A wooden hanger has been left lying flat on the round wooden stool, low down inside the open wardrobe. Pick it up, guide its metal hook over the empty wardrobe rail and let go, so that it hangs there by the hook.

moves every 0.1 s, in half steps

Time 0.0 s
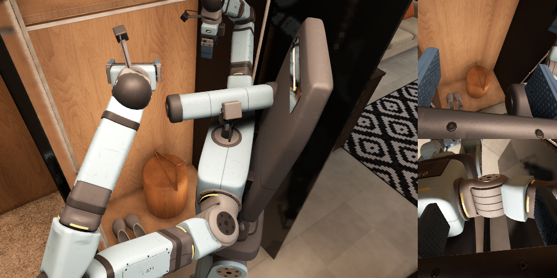C545 R510643505500600500519500598094e550644585 L462607416485529595599502515094e441655298

hold
R489520501502504501500e488510507
R470550504504512501500e468524516
R452572509503518503500e451538523
R438582511501522502500e447546524
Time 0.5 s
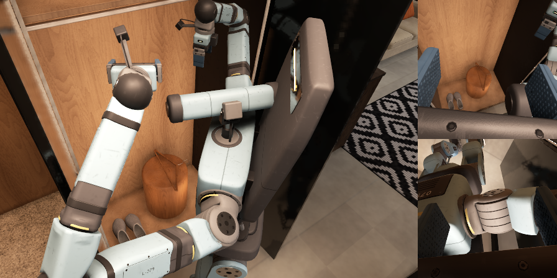C545 R503655506499600502529498596094e543649588 L462606416485529595599502515094e441655298

R430586513499522502500
R430584513495522503500
R430580511493522504500
R430578513491522504500
R427580516489522503500e490536514
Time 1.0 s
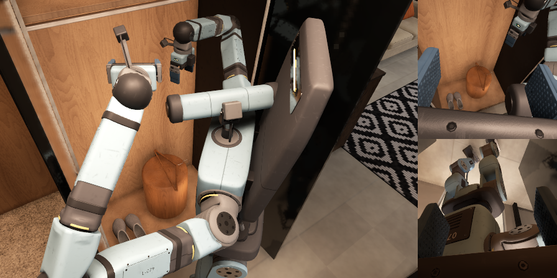C545 R483678510497600497549504587094e535660593 L462606416484529595599502515094e441655298

R423580519485522502500e494536513
R423580519482522503500e494540513
R425580520482522503500e494542513
R429580521482520503500e495540511
R431580523480520505500e500544513
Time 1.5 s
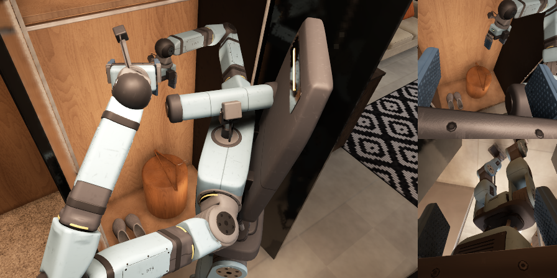C545 R463701515494598481565518574094e533671596 L462606416485529595599502515094e441655298

R431582523477522506500e505542512
R432582526477522506500
R434584526478522504500
R436586527478522504500
R438588528477522506500
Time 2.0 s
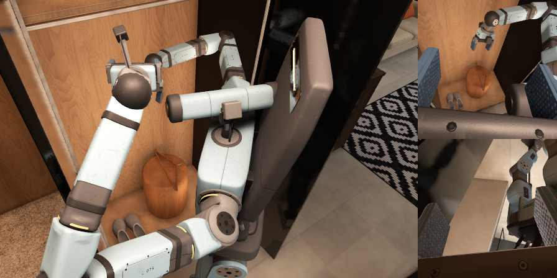C545 R445725522485592463578534553094e532682598 L462607416485529595599502515094e441655298

R442588529477522508500e503528505
R445588532477522508500
R447590532477524508500
R449592533477524508500
R449592533479524508500
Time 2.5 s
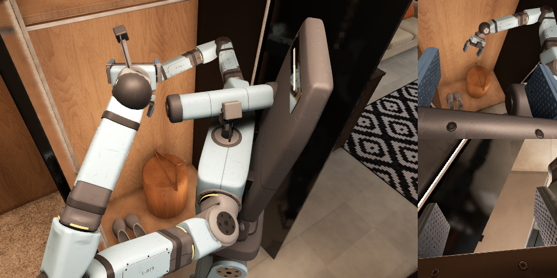C545 R430750530470580449584548526094e531691599 L462606416485529595599502515094e441655298

R452594534479526508500e484522499
R456594535481526507500
R458594536483528508500
R461598534483528509500
R464600537485530510500
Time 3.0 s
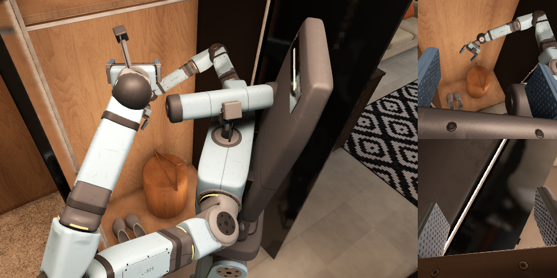C545 R419777539451568445583556495094e525700599 L462607416485529595599502515094e441655298

R465600540487532509500
R470600539490532507500
R476600541491534508500
R481600542496538507500
R487600544500538506500
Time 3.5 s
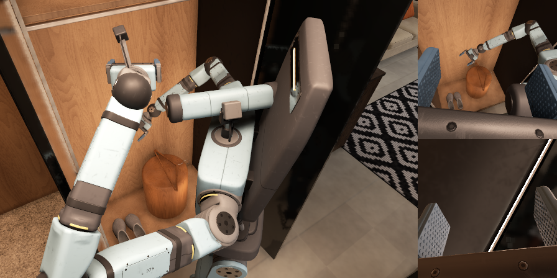C545 R412805550431560459573559466094e522718596 L462607416485529595599502515094e441655298

R491594543503538505500
R500588542506540502500e481538486
R505576539510538501500e472520488
R512570537513536498500e472516488
R509548526490544493500
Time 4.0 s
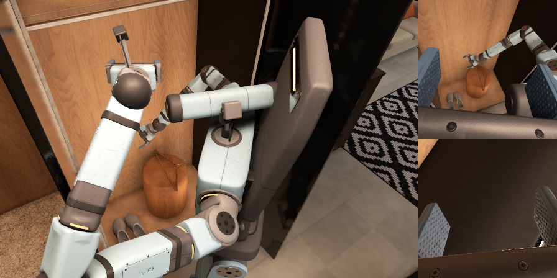C545 R414827560422562489557561445094e517728593 L462606416485529595599502515094e441655298

R504520514450556492500
R501504504427564493500
R501500502419566491500
R498498499419564493500
R498498499421564493500
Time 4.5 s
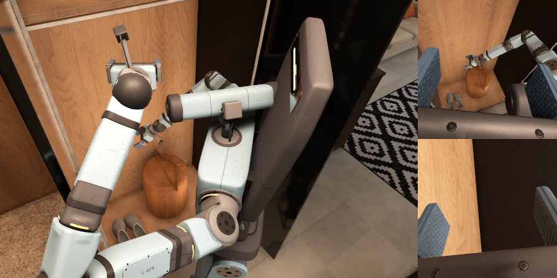C545 R414828561422562493508499400094e523736592 L462607416485529595599502515094e441655298

R500500500419564493500
R500500500419564493500
R500500500419564491500
R500500500419564493500
R500500500421564493500
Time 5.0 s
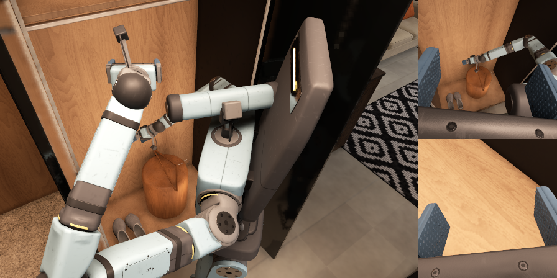C545 R414828561422562492452433444094e529743590 L462607416485529595599502515094e441655298

R501500498421564491500
R500498500421564491500
R500500500419564493500
R500500500419564493500
R500502500419564493500
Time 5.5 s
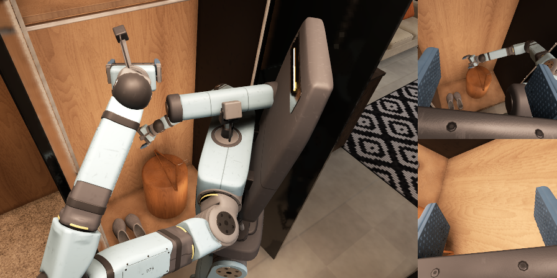C545 R414827561422562492440430540094e536752586 L462607416485529595599502515094e441655298

R500500500421564493500
R500500500421564491500
R500500500419564491500
R500500500419566493500
R500500500421564493500
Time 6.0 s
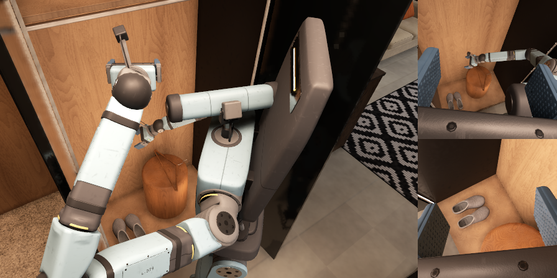C545 R414828561422562492485493599094e543764578 L462607416485529595599502515094e441655298

R500500500421564493500
R498500501419564491500
R500502500419564491500
R506516508443554494500
R519540520479536492500
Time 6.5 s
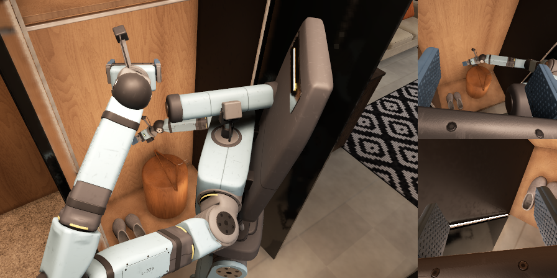C545 R415830562423563495539553576094e549779564 L462607416485529595599502515094e441655298

R532556532501528488500
R543564540508530486500
R550566542509532484500
R557562542508532481500
R561558541508532481500
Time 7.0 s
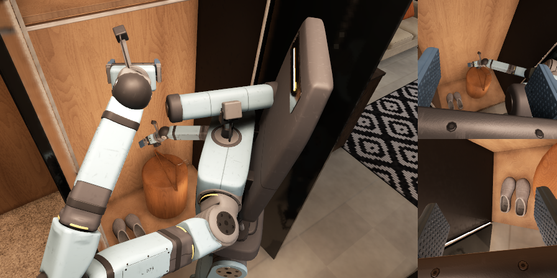C545 R429847573436574520566541563094e554789549 L462607416485529595599502515094e441655298

R563554539508532481500
R565552540508532481500
R565550540506530479500
R568548539504530478500
R570548539504530478500
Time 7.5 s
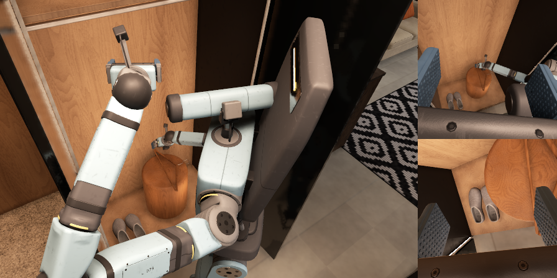C545 R448861584460583539588524540094e557795537 L462607416485529595599502515094e441655298

R572548540504530478500
R572546538504532478500e498508485
R570544537504530478500
R568544537504528480500
R558536530503524484500
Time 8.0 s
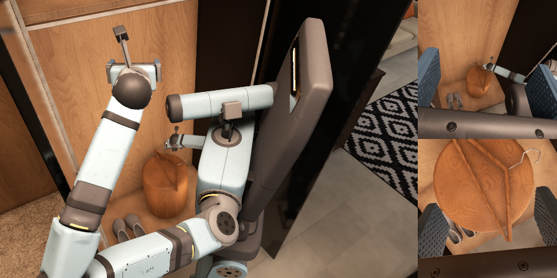C545 R467874594489586549599505514094e557797532 L462607416485529595599502515094e441655298

R540524520501518488500
R521512513500510492500
hold
R501500502
hold
hold
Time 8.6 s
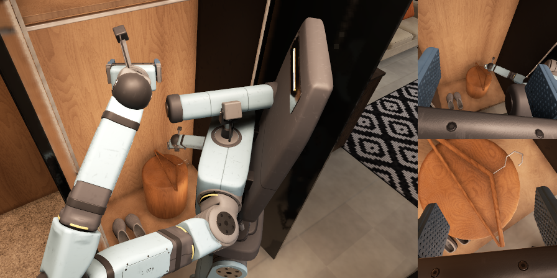C545 R472877597496587550600500508094e555797532 L462607416485529595599502515094e441655298

R500502500 L500504500
R500512500e501510502 L500512500e500512500
R500524500e501524502 L500522500e500524500
R500532500e502534501 L500532500e499534502
R500540500e500538500 L499542502e500540500
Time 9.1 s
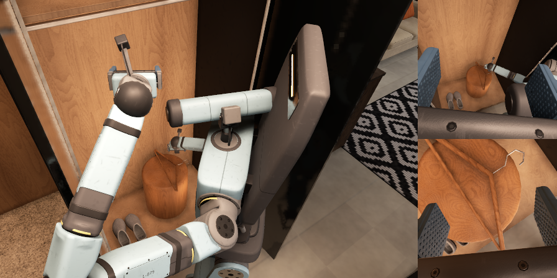C545 R472883597496587550600500508094e555802532 L462613416485529595599502515094e441660298

R500552500e494542498 L499552502e499546496
R498550499e494542498 L498548499e501546496
R498542499e500542500 L499542498e500542500
R500540500e502542501 L501542498e500542500
R500542500e500542500 L502542501e500542500
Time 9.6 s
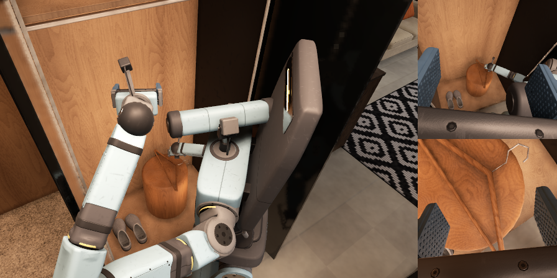C545 R472896597496587550600500508094e555814532 L462626416485529595599502515094e441672297

R500542500e500542500 L499540502e500540500
R500542500e500542500 L500542500e500540500
R500542500e500540500 L500542500e500542500
R500538500e502540501 L500538500e499540502
R500540500e500540500 L500540500e500540500
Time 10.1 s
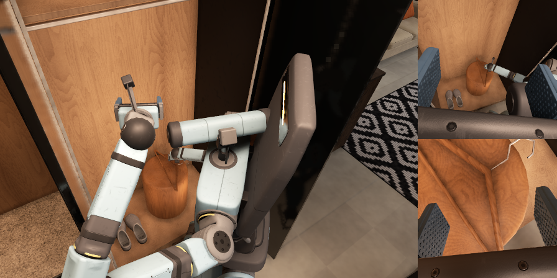C545 R471907597496587550600500508094e555825532 L462637416485529595599502515094e441684297

R500540500e500540500 L500540500e500540500
R500538500e500540500 L500538500e499540502
R500538500e502540501 L500538500e499538502
R500540500e500540500 L500540500e500540500
R500540500e500540500 L500540500e500540500
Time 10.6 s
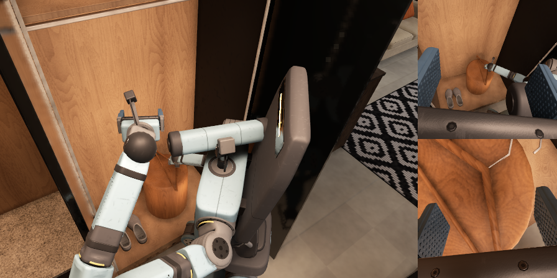C545 R471918597496587550600500508094e555836532 L462648416485529595599502515094e441695297

R500536500e502540501 L500536500e500538500
R500528500e506540500 L500528500e501534504
R500518500e506528500 L500518500e501524504
hold
hold
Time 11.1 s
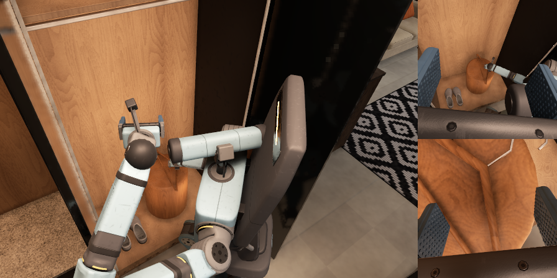C545 R471924597496587550600500508094e556845532 L462653416485529595599502515094e441702298

hold
hold
L500502500
R499506502500500500460
R499524512500498500460
R496542522500498500460
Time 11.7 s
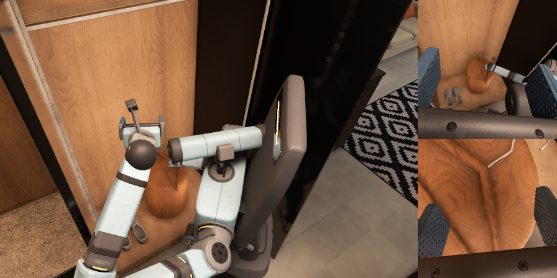C545 R471926598496587550600500508086e554844533 L462654416485529595599502515094e441702298

R494552527500498500461
R497554526
R498548522
R497538516500500500478
R498522508
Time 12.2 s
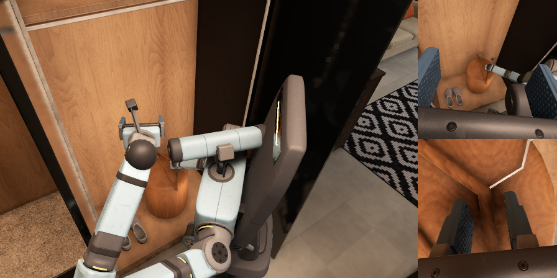C545 R470939604496587550600500509032e542844535 L462654416485529595599502515094e441702298

R499510502
hold
R502506501
hold
R502506501500500500468
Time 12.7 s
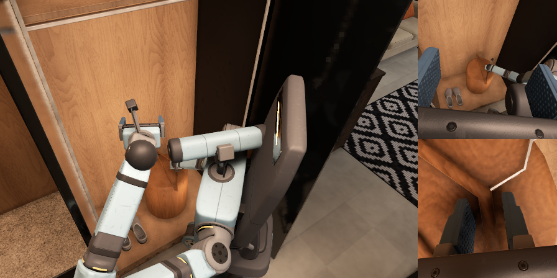C545 R470940605495587550600500509032e541844535 L462654416485529595599502515094e441702298

hold
hold
hold
hold
hold
R496476499504498493500
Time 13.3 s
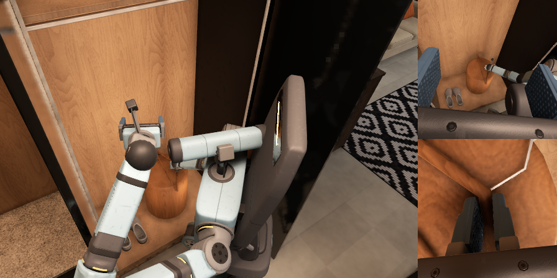C545 R470939604496586550600499509015e541844535 L462654416485529595599502515094e441702298

R492444498508496486500
R488414497510494480500
R487398494513494479500e531494513
R487392494516494480500
R487392496516494482500
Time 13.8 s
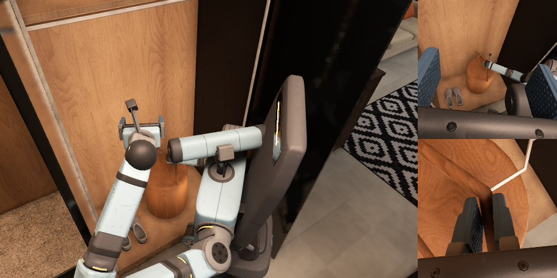C545 R467914603508579560597479514015e549843537 L462654416485529595599502515094e441702298

R486392498516494482500
R486390498516494482500
R488390499517494484500
R490390499517496486500e508486529
R490390499517496486500
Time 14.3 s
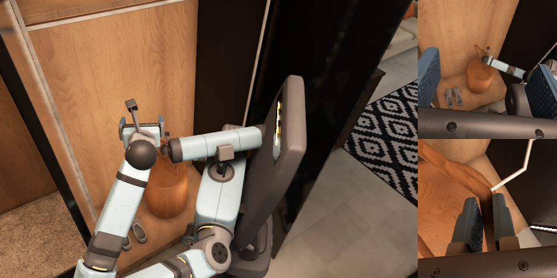C545 R464884602516568572592463515015e552840543 L462654416485529595599502515094e441702298

R490390499517496486500
R492388500517496486500
R492388498517498486500e494480534
R494388498516498488500e491476537
R494390498516498488500e489476536
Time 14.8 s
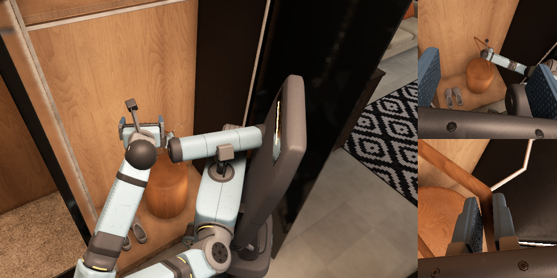C545 R462853602521554582586450511015e552835551 L462654416485529595599502515094e441702298

R496390499516500488500e485476537
R496390499514500487500e482478534
R497390497514500489500e476496510
R499388496514502489500e467514484
R501390496514502487500e458520471
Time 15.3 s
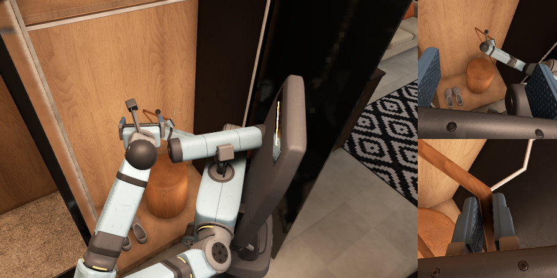C545 R461822601526540588579439504015e546833556 L462654416485529595599502515094e441702298

R501390496514502487500e453520468
R502390494514502489500e445518467
R502390494514502489500e439514467
R501390496512504489500e432510468
R502390494512504487500e425506465
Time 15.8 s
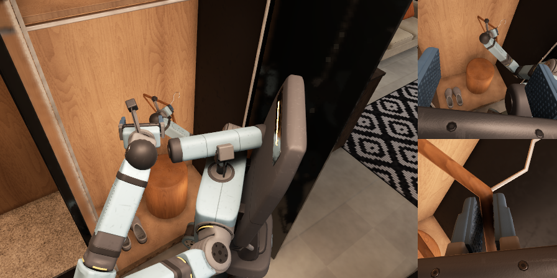C545 R462792599533527591573432494016e530837547 L462654416485529595599502515094e441702298

R502390494510502486500e421502464
R502388494507500483500e415496464
R502388494507500483500e411490463
R502390494507502483500e405482462
R504394495505502483500e406474464
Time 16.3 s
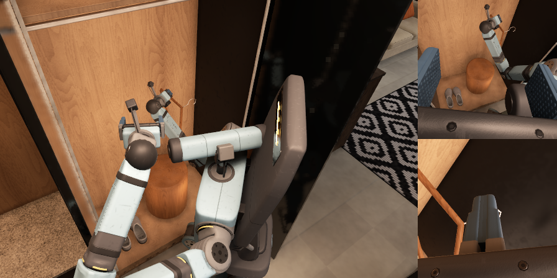C545 R463761598538515591563423486000e505835537 L462654416485529595599502515094e441702298

R502420494504500487500e437476486
R501464498e479488502
R499494502502500499500e499498504 L501500502
hold
hold
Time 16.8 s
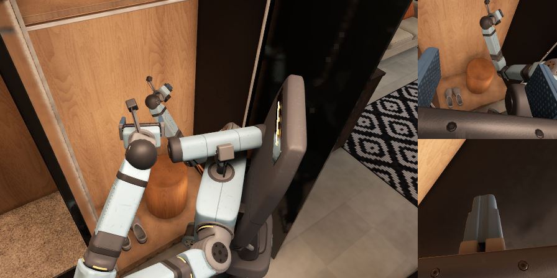C545 R463753597539511592559421485000e497831535 L462654416485529595599502515094e441702298

hold
hold
hold
hold
R500500500
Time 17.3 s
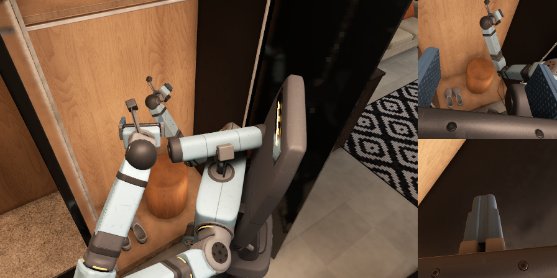C545 R463753597538511592559421485000e497831535 L462654416485529595599502515094e441702298

hold
hold
hold
hold
hold
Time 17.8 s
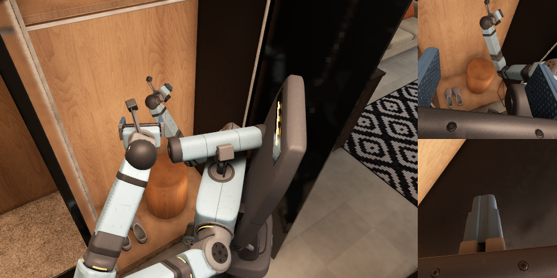C545 R463753597538511592559421485000e497831535 L462654416485529595599502515094e441702298

R510528501498496501540
R522558504496490505540
R530582505494484507540
R534594506491482508540
R536600506490482507540e589546453
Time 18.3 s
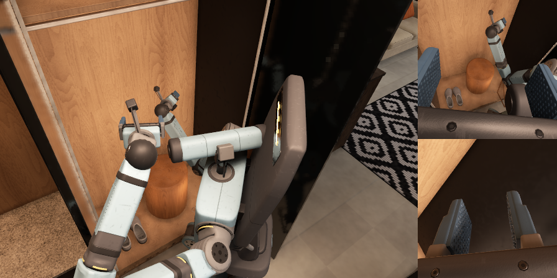C545 R470773599526518595565424497052e511841527 L462654416485529595599502515094e441702298

R534602506488482507540e593540454
R536602504486482506532e592534450
R536602504486482506500e590528447
R536602504484482506500e588522449
R535602502482484505500e585514452
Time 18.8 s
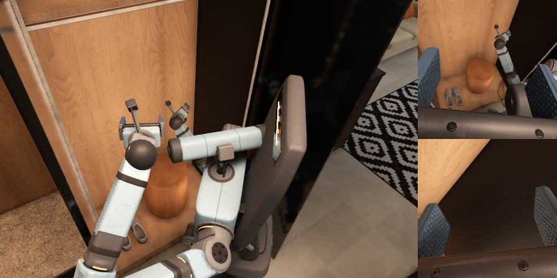C545 R480801600508533594568429519094e537850513 L462654416485529595599502515094e441702298

R535602502480484505500
R535604502480484505500
R535604502480484505500
R535602502478484504500
R535602500476486505500
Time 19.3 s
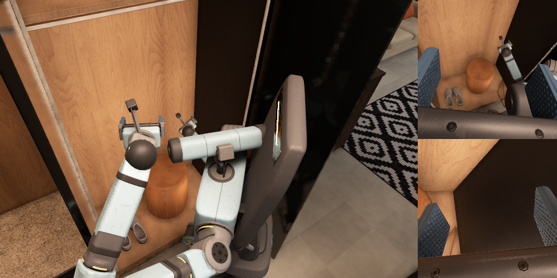C545 R489830601492551586566438543094e558850501 L462654416485529595599502515094e441702298

R536602498476488505500e567490476
R535604494477488506500e564488479
R535604494477490508500
R536602492477492508500
R534602489479494508500
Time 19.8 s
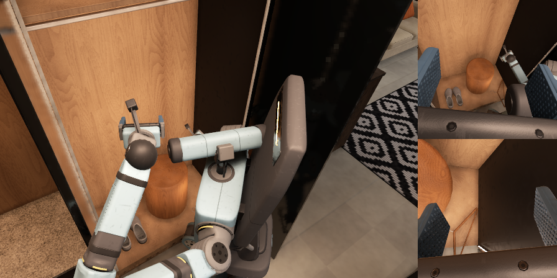C545 R499859599481567571565454561094e574847495 L462654416485529595599502515094e441702298

R534602485478496510500
R536600484480496511500
R537600482480498511500
R535600479483500509500
R534600477485502510500
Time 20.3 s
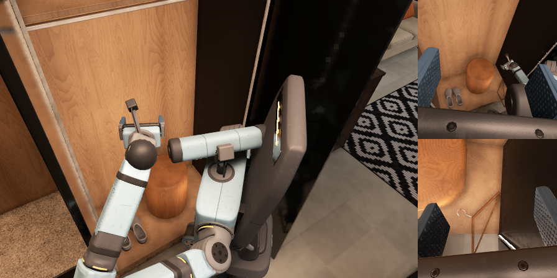C545 R509887594472577558568473568094e584844490 L462654416485529595599502515094e441702298

R535598475485504510500
R535596473485504510500
R536596471485504510500
R536596469487506509500
R537596467488508507500
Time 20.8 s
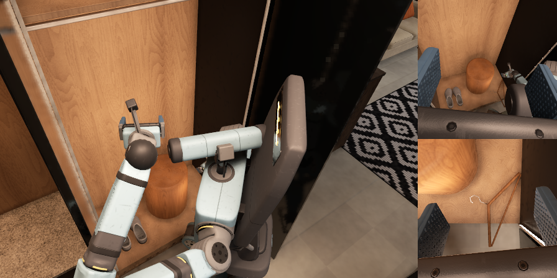C545 R519915586468581549573489567094e588842487 L462654416485529595599502515094e441702298

R535594465488508505500
R537592461488508505500
R537592459491508504500
R537590459491508502500
R536588456491508502500
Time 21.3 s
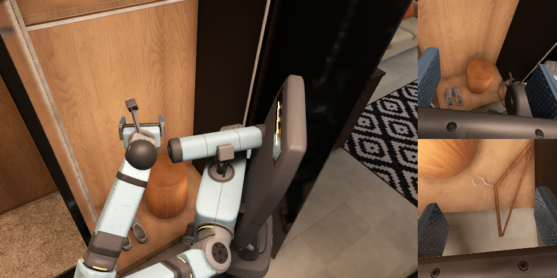C545 R529940575468584544579498562094e588842487 L462654416485529595599502515094e441702298

R535582458492508500500
R529566465492506498500
R520546475494504498500
R510524486
hold
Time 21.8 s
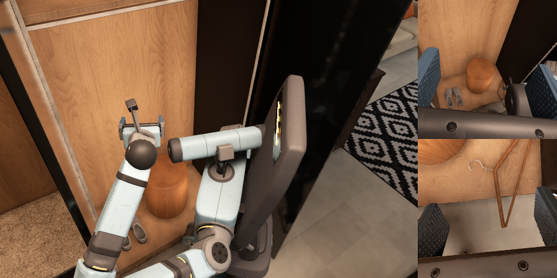C545 R535954568470586541581500559094e586843489 L462654416485529595599502515094e441702298

hold
R500500500
R501510498e493512494 L500510500e500510500
R500526500e493528494 L500526500e500526500
R500540500e498540499 L498540499e500538500
R502548501e499544504 L500548500e501546498
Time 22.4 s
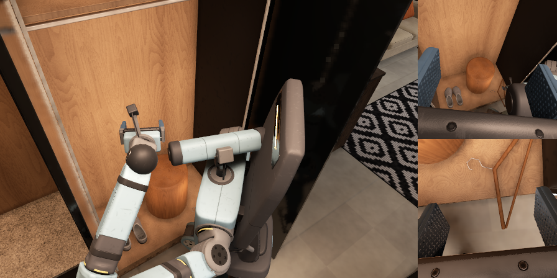C545 R535959568471586541581500559094e585848489 L462659416485529595599502515094e441707298

R500550500e496544505 L500550500e499546498
R500544500e497542503 L500544500e501542498
R500540500e500540500 L500540500e500540500
R500534500e503540497 L500536500e499538502
R500524500e505536491 L500524500e500530506
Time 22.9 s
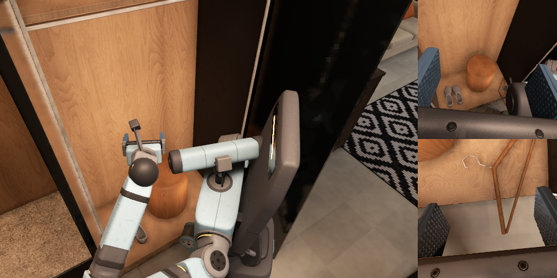C545 R535971568471586541581500559094e584860489 L462672416485529595599502515094e441719297

Re504518493
hold
hold
hold
hold
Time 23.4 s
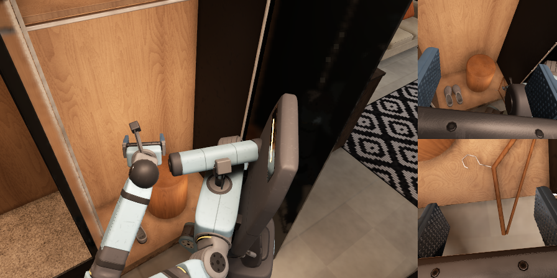C545 R535973568471586541581500559094e585862488 L462672416485529595599502515094e441721298

Re505500506 L500502500
Re517494520
Re528490533
Re530488540
Re529486542
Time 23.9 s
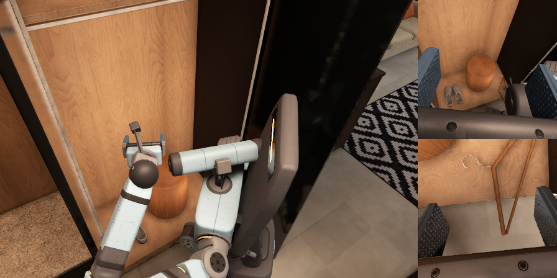C545 R535973568471586541581500559094e590860494 L462673416485529595599502515094e441721298

Re526486541
Re524488540
Re521488542
Re519488543
Re517486542
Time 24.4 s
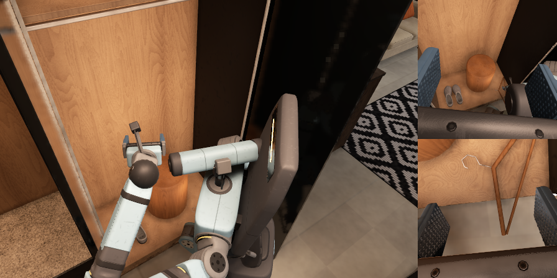C545 R535973568471586541581500559094e596857505 L462673416485529595599502515094e441721298

Re512486543
Re508488536
hold
hold
hold
R499504502 L500504500
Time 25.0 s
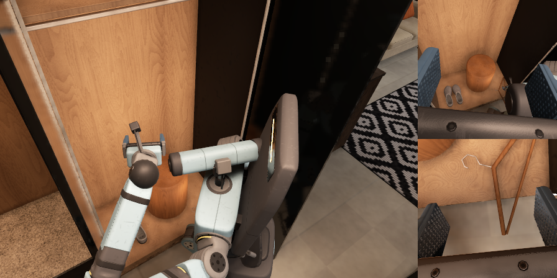C545 R535973568471586541581500559094e598854511 L462673416485529595599502515094e441721298

R500512500e501512502 L500510500e500512500
R500520500e504522501 L500520500e499522502
R500528500e504532501 L500530500e499530502
R500538500e500538500 L500538500e500538500
R500548500e494544498 L500546500e501544498
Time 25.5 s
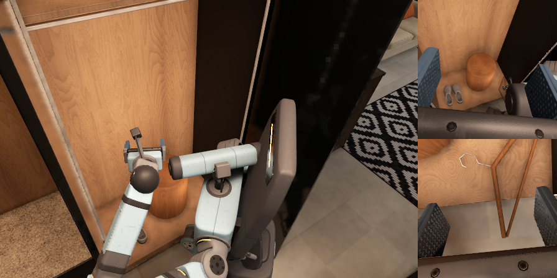C545 R535980568471586541581500559094e598861512 L462680416485529595599502515094e441728298

R500552500e490546497 L500550500e499546496
R498544499e494542498 L500546500e501542498
R500538500e500538500 L500540500e500538500
R502538501e500538500 L500538500e500538500
R500538500e500538500 L500538500e500538500
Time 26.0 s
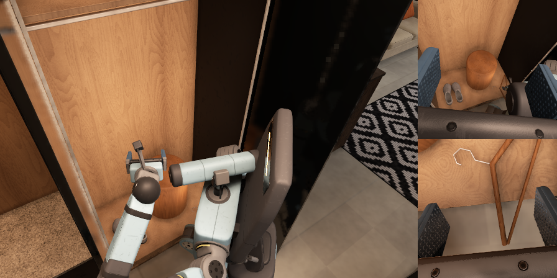C545 R535992568471586541581500559094e597873511 L462692416485529595599502515094e441739297

R498536499e502538501 L500536500e499536502
R500538500e502540501 L500538500e500538500
R502542501e500542500 L500542500e500540500
R500540500e500540500 L500540500e500540500
R498540499e500540500 L500540500e500540500
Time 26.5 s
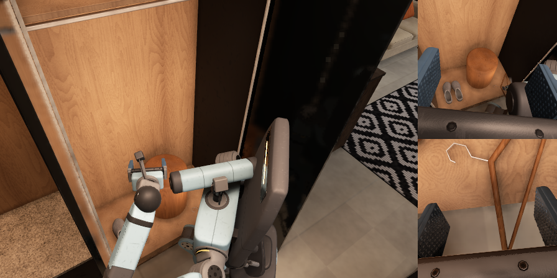C545 R535999568471586541581500559094e597884511 L462703416485529595599502515094e441751297

R500538500e502540501 L500538500e499540502
R500540500e502540501 L500540500e499540502
R502540501e500540500 L500540500e500540500
R500540500e498540499 L500540500e500540500
R500540500e500540500 L500540500e500538500
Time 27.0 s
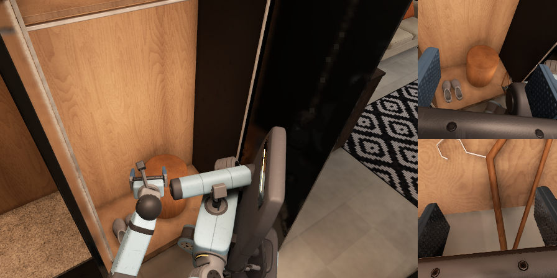C545 R535999568471586541581500559094e597895511 L462714416485529595599502515094e441762297

R500540500e500540500 L500540500e500540500
R500540500e500540500 L500540500e500540500
R500538500e502538501 L500538500e500538500
R500538500e502540501 L500538500e500538500
R500538500e502538501 L500538500e499538502
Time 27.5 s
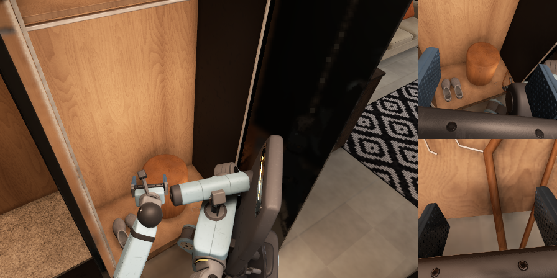C545 R535999568471586541581500559094e597906511 L462725416485529595599502515094e441773297

R500534500e506536502 L500534500e499536502
R500524500e510530503 L500524500e501530504
R500514500e508518502 L500514500e501518504
Re500506500
R500502500
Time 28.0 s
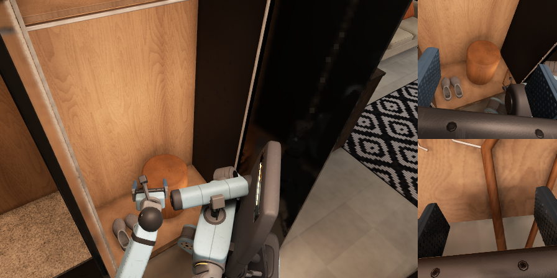C545 R535999568471586541581500559094e599913512 L462731416485529595599502515094e441779298

hold
hold
hold
R490514520500500500460
R477530541500502500460
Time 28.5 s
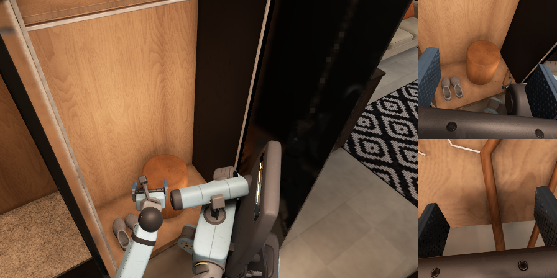C545 R533999571471586541581500558086e596913513 L462731416485529595599502515094e441779298

R471540548500502500460
R477544543498500499472
R480542532
R487536521500500500478
R493524508
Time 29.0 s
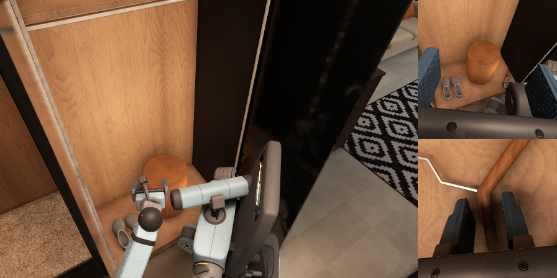C545 R528999580471587541581500558032e579919522 L462731416485529595599502515094e441779298

R498510501
hold
hold
R500500500500500500468
hold
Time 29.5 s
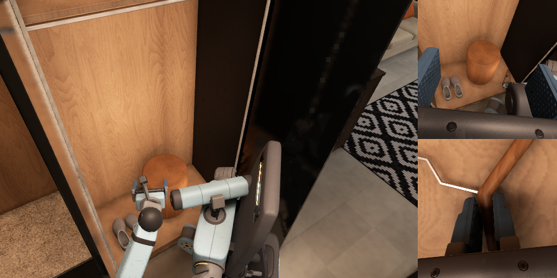C545 R528999580471587541581500558015e577920522 L462731416485529595599502515094e441779298

hold
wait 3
R496470499502498509500
R493436496503494520500
R490410493504492528500
R486394492505492533500
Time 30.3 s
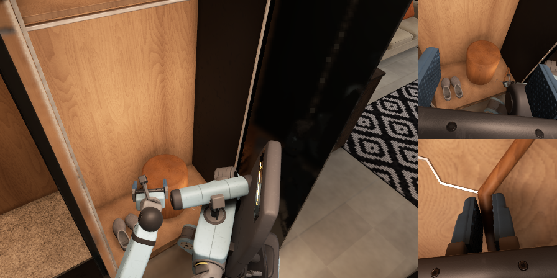C545 R526999579459581541579510561015e591915521 L462731416485529595599502515094e441779298

R487388494507492533500
R487386494507494533500
R485386494506494531500 L500500500
R485386494506494529500
R487386494506496529500
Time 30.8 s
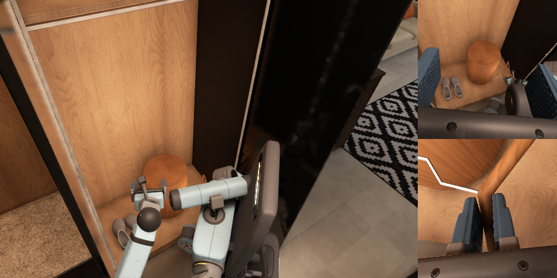C545 R519999577436565541570528566015e609905516 L459732416485529594599501516094e441779298

R510516501499500498500 L519492499
hold
R512518501499500498500
hold
hold
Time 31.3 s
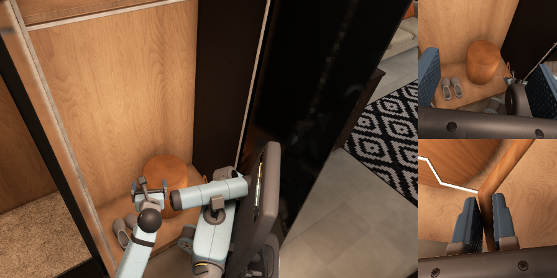C545 R521999577436565541570527566015e608905516 L461731415485528595599502515094e441779298

R502508509505498497500 L504500507
R505510520514498494500
R507510525517498491500
R511508528517498491500
R508510529519498491500
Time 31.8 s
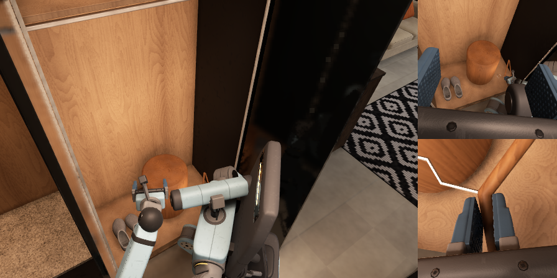C545 R522999582439564547570516570015e605908513 L462731416485529595599502515094e441779298

R509512528519496491500
R507512527519496491500
R508510529519498491500
R508510529517498491500
R509510528517498491500
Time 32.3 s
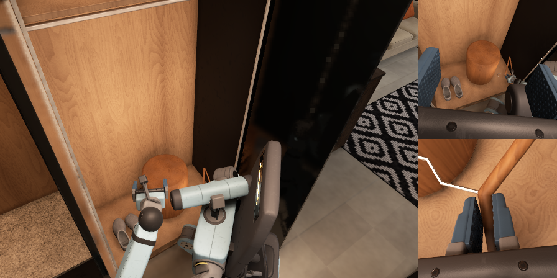C545 R525999590442560556568497573015e597914507 L462731416485529595599502515094e441779298

R505510524517498492500
R505508518514498494500
R504504509
hold
hold
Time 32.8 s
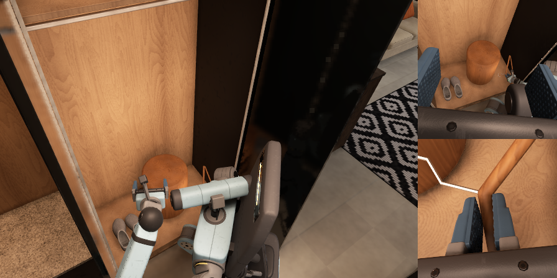C545 R526999594444557561566487574015e591918505 L462731416485529595599502515094e441779298

hold
R500496500 L500498500
R500492500e498492499 L500492500e500492500
R499484502e496484499 L500484500e500484500
R499476502e498476499 L500476500e501476498
R500468500e500468500 L500470500e501470498
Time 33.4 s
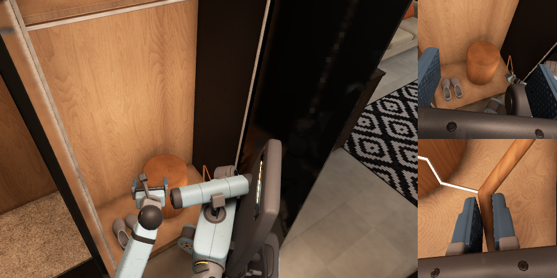C545 R526999594444557561567487573015e591914505 L462727416485529595599502515094e441776298

R500462500e501462498 L501462498e500462500
R500454500e504458499 L501456498e499458502
R500448500e511454499 L500450500e499454504
R500450500e507456498 L500452500e499456504
R500460500e501460498 L500458500e500460500
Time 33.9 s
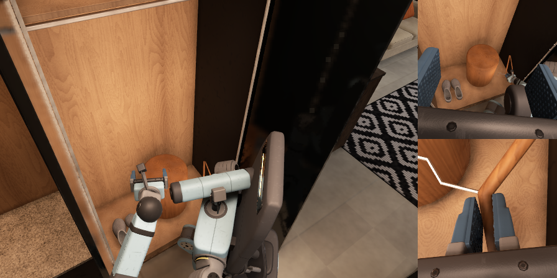C545 R525996594444557561566487574015e593903505 L462715416485529595599502515094e441764299

R501462498e498462499 L500460500e500460500
R500460500e498460499 L500460500e500460500
R502460501e501460498 L500460500e501460498
R500462500e498462499 L500462500e501462498
R500462500e498462499 L500464500e501462498
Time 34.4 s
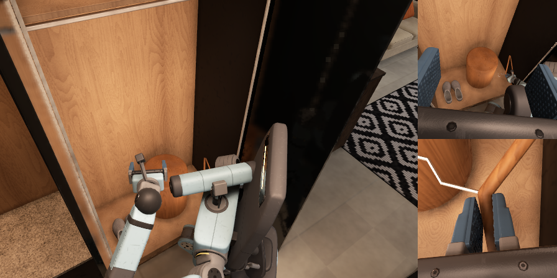C545 R526985594444557561566487574015e592892505 L462704416485529595599502515094e441753299

R500460500e501460498 L500460500e500462500
R500460500e501462498 L501460498e500462500
R500462500e498462499 L500462500e500462500
R500462500e498462499 L500464500e501462498
R500462500e498462499 L500464500e501462498
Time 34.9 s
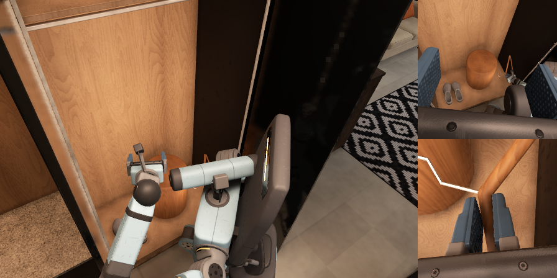C545 R526975594444557561566487574015e592881505 L462693416485529595599502515094e441742299

R500458500e501460498 L501458498e500460500
R500460500e501460498 L500460500e500460500
R500462500e498462499 L500462500e500462500
R500460500e500460500 L498460499e500462500
R500460500e498460499 L498462499e500462500
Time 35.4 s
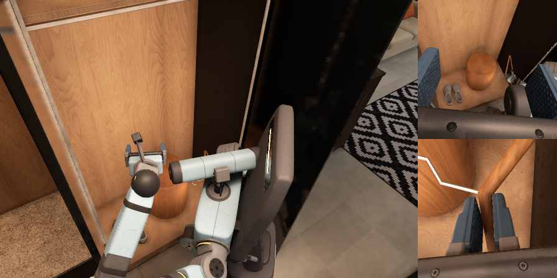C545 R526963594444557561566487574015e592870505 L462682416485529595599502515094e441731299

R500460500e498460499 L500462500e500462500
R500460500e499460498 L500460500e500460500
R500458500e501460498 L500458500e500458500
R500460500e500460500 L500460500e500460500
R502460501e500460500 L500460500e500460500
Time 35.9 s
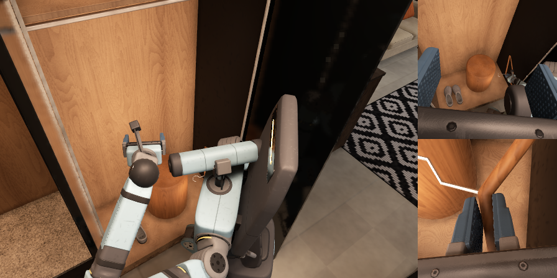C545 R526952594444557561567487574015e592858505 L462671416485529595599502515094e441720299

R500460500e498460499 L500462500e500462500
R500460500e501460498 L501460498e500460500
R500460500e501460498 L501460498e500460500
R500462500e498462499 L500462500e501462498
R500466500e494464498 L500468500e501464498
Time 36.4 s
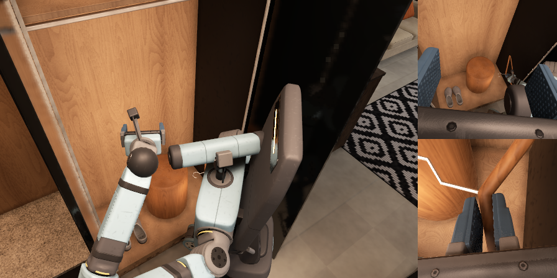C545 R526941594444557561566487574015e592847505 L462660416485529595599502515094e441709299

R500474500e488468499 L500474500e499470496
R500482500e492478500 L500484500e499480496
L500492500
hold
hold
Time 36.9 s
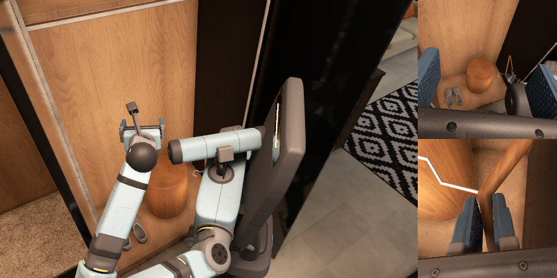C545 R526938594444557561567487574015e591843505 L462656416485529595599502515094e441704298

hold
hold
R486472498502504501500
R470444497501508504500
R457422498502510507500
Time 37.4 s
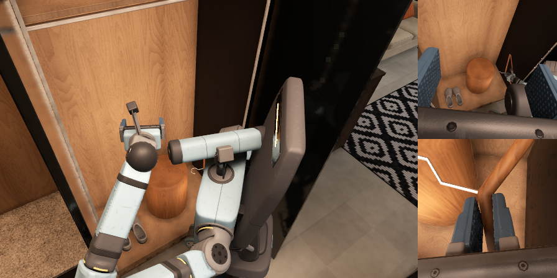C545 R521930594446555563570488571015e593842502 L462656416485529595599502515094e441704298

R449412496502510509500
R447408495500510508500
R447408497499510510500
R447408495499510512500
R445408494499510512500
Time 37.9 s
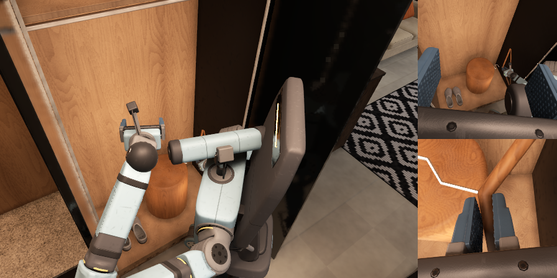C545 R507904592447551568577496563015e596840497 L462656416485529595599502515094e441704298

R445406496497510512500
R447406497495510511500
R447408495495508511500e495502511
R445408494494506513500e492504514
R445408496494506513500e485508516
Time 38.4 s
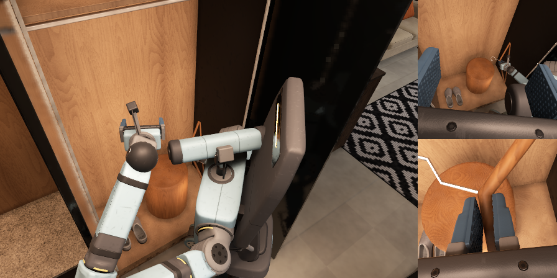C545 R492878591447550569582509556015e594841497 L462656416485529595599502515094e441704298

R447408497492506512500e480510519
R447406495490504514500
R447406495490504514500
R447406497490502514500
R449406497490500514500
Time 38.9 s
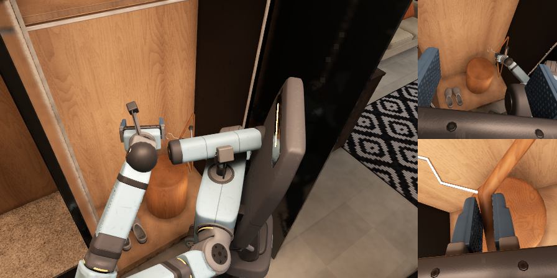C545 R477852590444550566582525551015e587845504 L462656416485529595599502515094e441704298

R449406496489498516500
R451406496487498515500e461508549
R451404496487496515500e458504557
R452404494487494515500e453504559
R454402495487492515500e449502560
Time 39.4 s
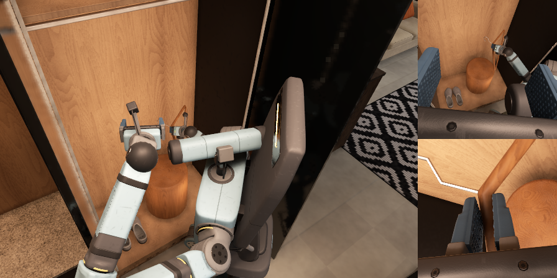C545 R463826588434549558575543550015e575847518 L462656416485529595599502515094e441704298

R456400493487490517500e447498561
R460400493487488517500e447494561
R462398493487488517500e444490563
R465396492487486517500
R467396490489484517500
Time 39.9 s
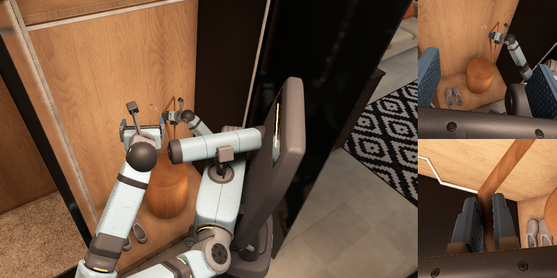C545 R453798586421544542561561551015e560845535 L462656416485529595599502515094e441704298

R472396490489484517500
R477394487491484518500
R479394486491484518500
R481392486491486518500
R486392485491486518500
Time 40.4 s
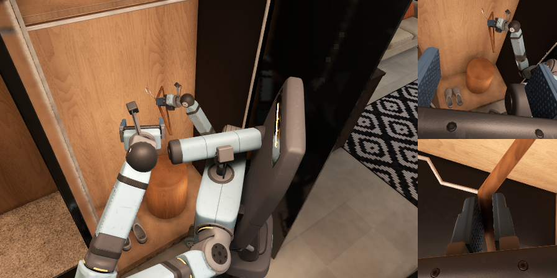C545 R446768582409533526542575551015e542838551 L462656416485529595599502515094e441704298

R488392484492484519500
R489392482492486519500
R491392481492486519500
R494392479492486521500
R494392479492488521500
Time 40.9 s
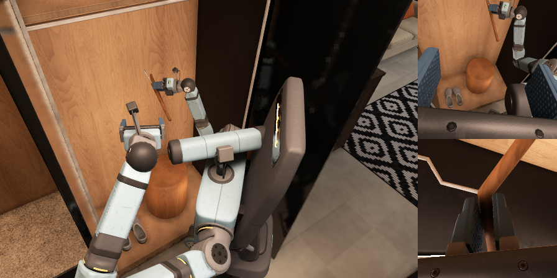C545 R444738577402517511520585549015e524826564 L462656416485529595599502515094e441704298

R494392479492488519500
R495392480492488519500
R497392480492488519500
R498390479490488520500
R497392480490490520500
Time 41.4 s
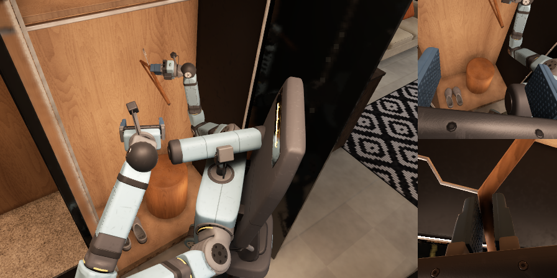C545 R443708571400500499500591542015e507808573 L462656416484529595599502515094e441704298

R498392479492490519500e437432515
R497394480492490519500e438432511
R497400480492490519500
R500420485494492515500
R501442490495494511500
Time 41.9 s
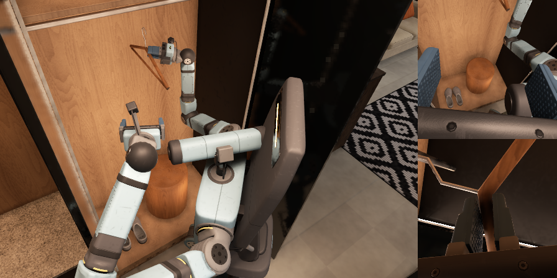C545 R442682567402485491483592535015e492790577 L462656416485529595599502515094e441704298

R502470494
R501490498499498502500
hold
hold
R486488521499500502500
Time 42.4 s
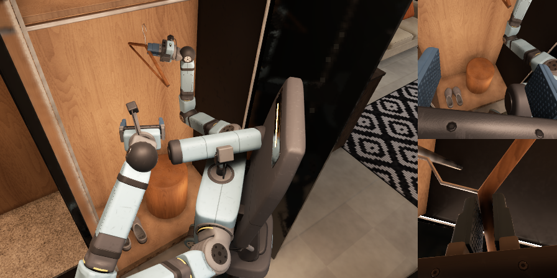C545 R442679567402483489481592534015e490787577 L462656416485529595599502515094e441704298

R471472542
R463464554
R463458556
R469452547
R480446534
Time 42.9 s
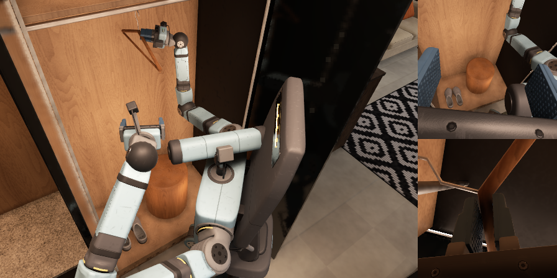C545 R433668580402483489480592534015e487777579 L462656416485529595599502515094e441704298

R491444516
R499446504
R504454495
R507462490
R511472484
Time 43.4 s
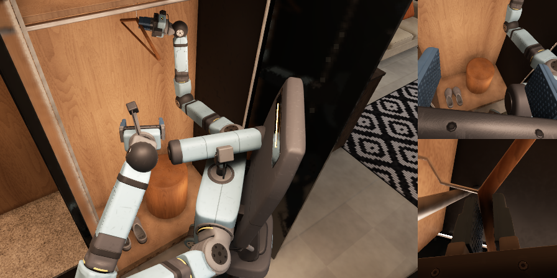C545 R433655580402483490480592534015e485764580 L462656416485529595599502515094e441704298

R514482479
R516494475
R516502475
R514510479
R511518484
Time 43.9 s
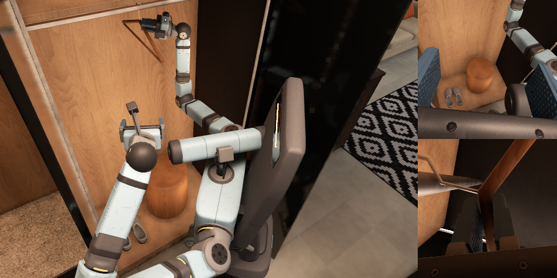C545 R437655574402483490480592534015e484763580 L462656416485529595599502515094e441704298

R507522490
R504522493
R501514496
hold
hold
R502506499
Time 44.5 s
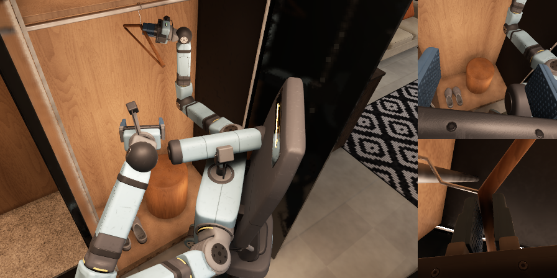C545 R438659573402483490480592534015e486767580 L462656416485529595599502515094e441704298

R503512497
R501512496
R499514496501498498517
hold
hold
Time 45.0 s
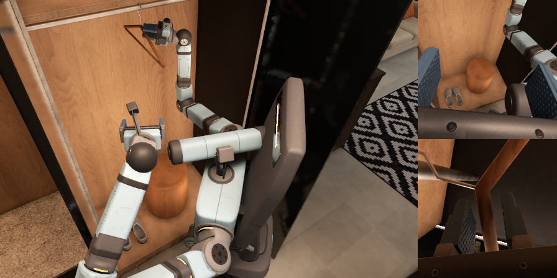C545 R438661572402482489480592533032e486770580 L462656416485529595599502515094e441704298

hold
R506498502500500500540
R527502506500500500540
R553508511501500498540
R572518509501500498522e527514514
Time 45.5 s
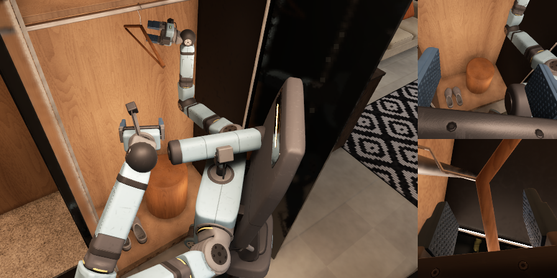C545 R444662573402483489480592533072e489770582 L462656416485529595599502515094e441704298

R585524500e524522509
R586532486e530528511
R585538475e529530508
R583540472
R581536474
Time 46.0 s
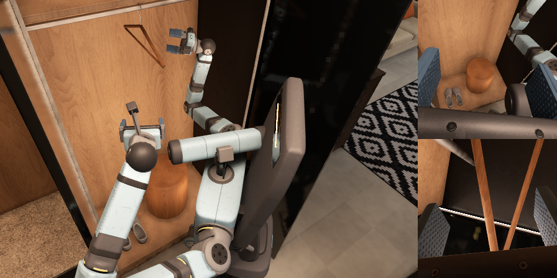C545 R468671570402483490480592534094e496778584 L462656416485529595599502515094e441704298

R564530479
R544522484
R522512490
hold
hold
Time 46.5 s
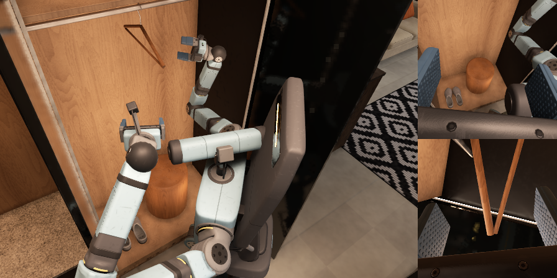C545 R478676566402483489480592533094e499780585 L462656416485529595599502515094e441704298

hold
hold
hold
hold
hold
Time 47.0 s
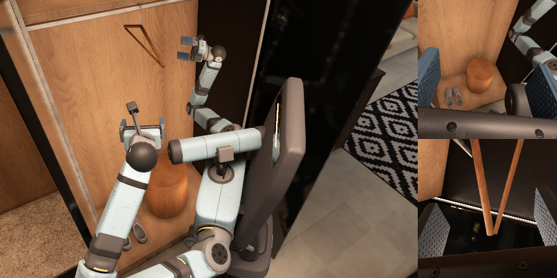C545 R478676566402483489480592534094e499780585 L462656416485529595599502515094e441704298

hold
hold
hold
hold
hold
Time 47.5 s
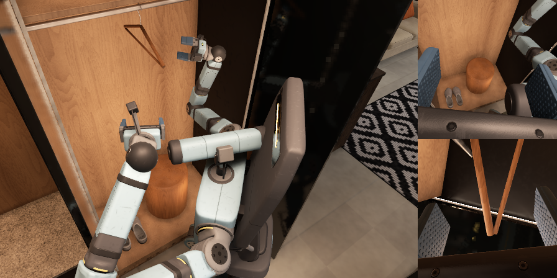C545 R478676566402483489481592534094e499780585 L462656416485529595599502515094e441704298

done
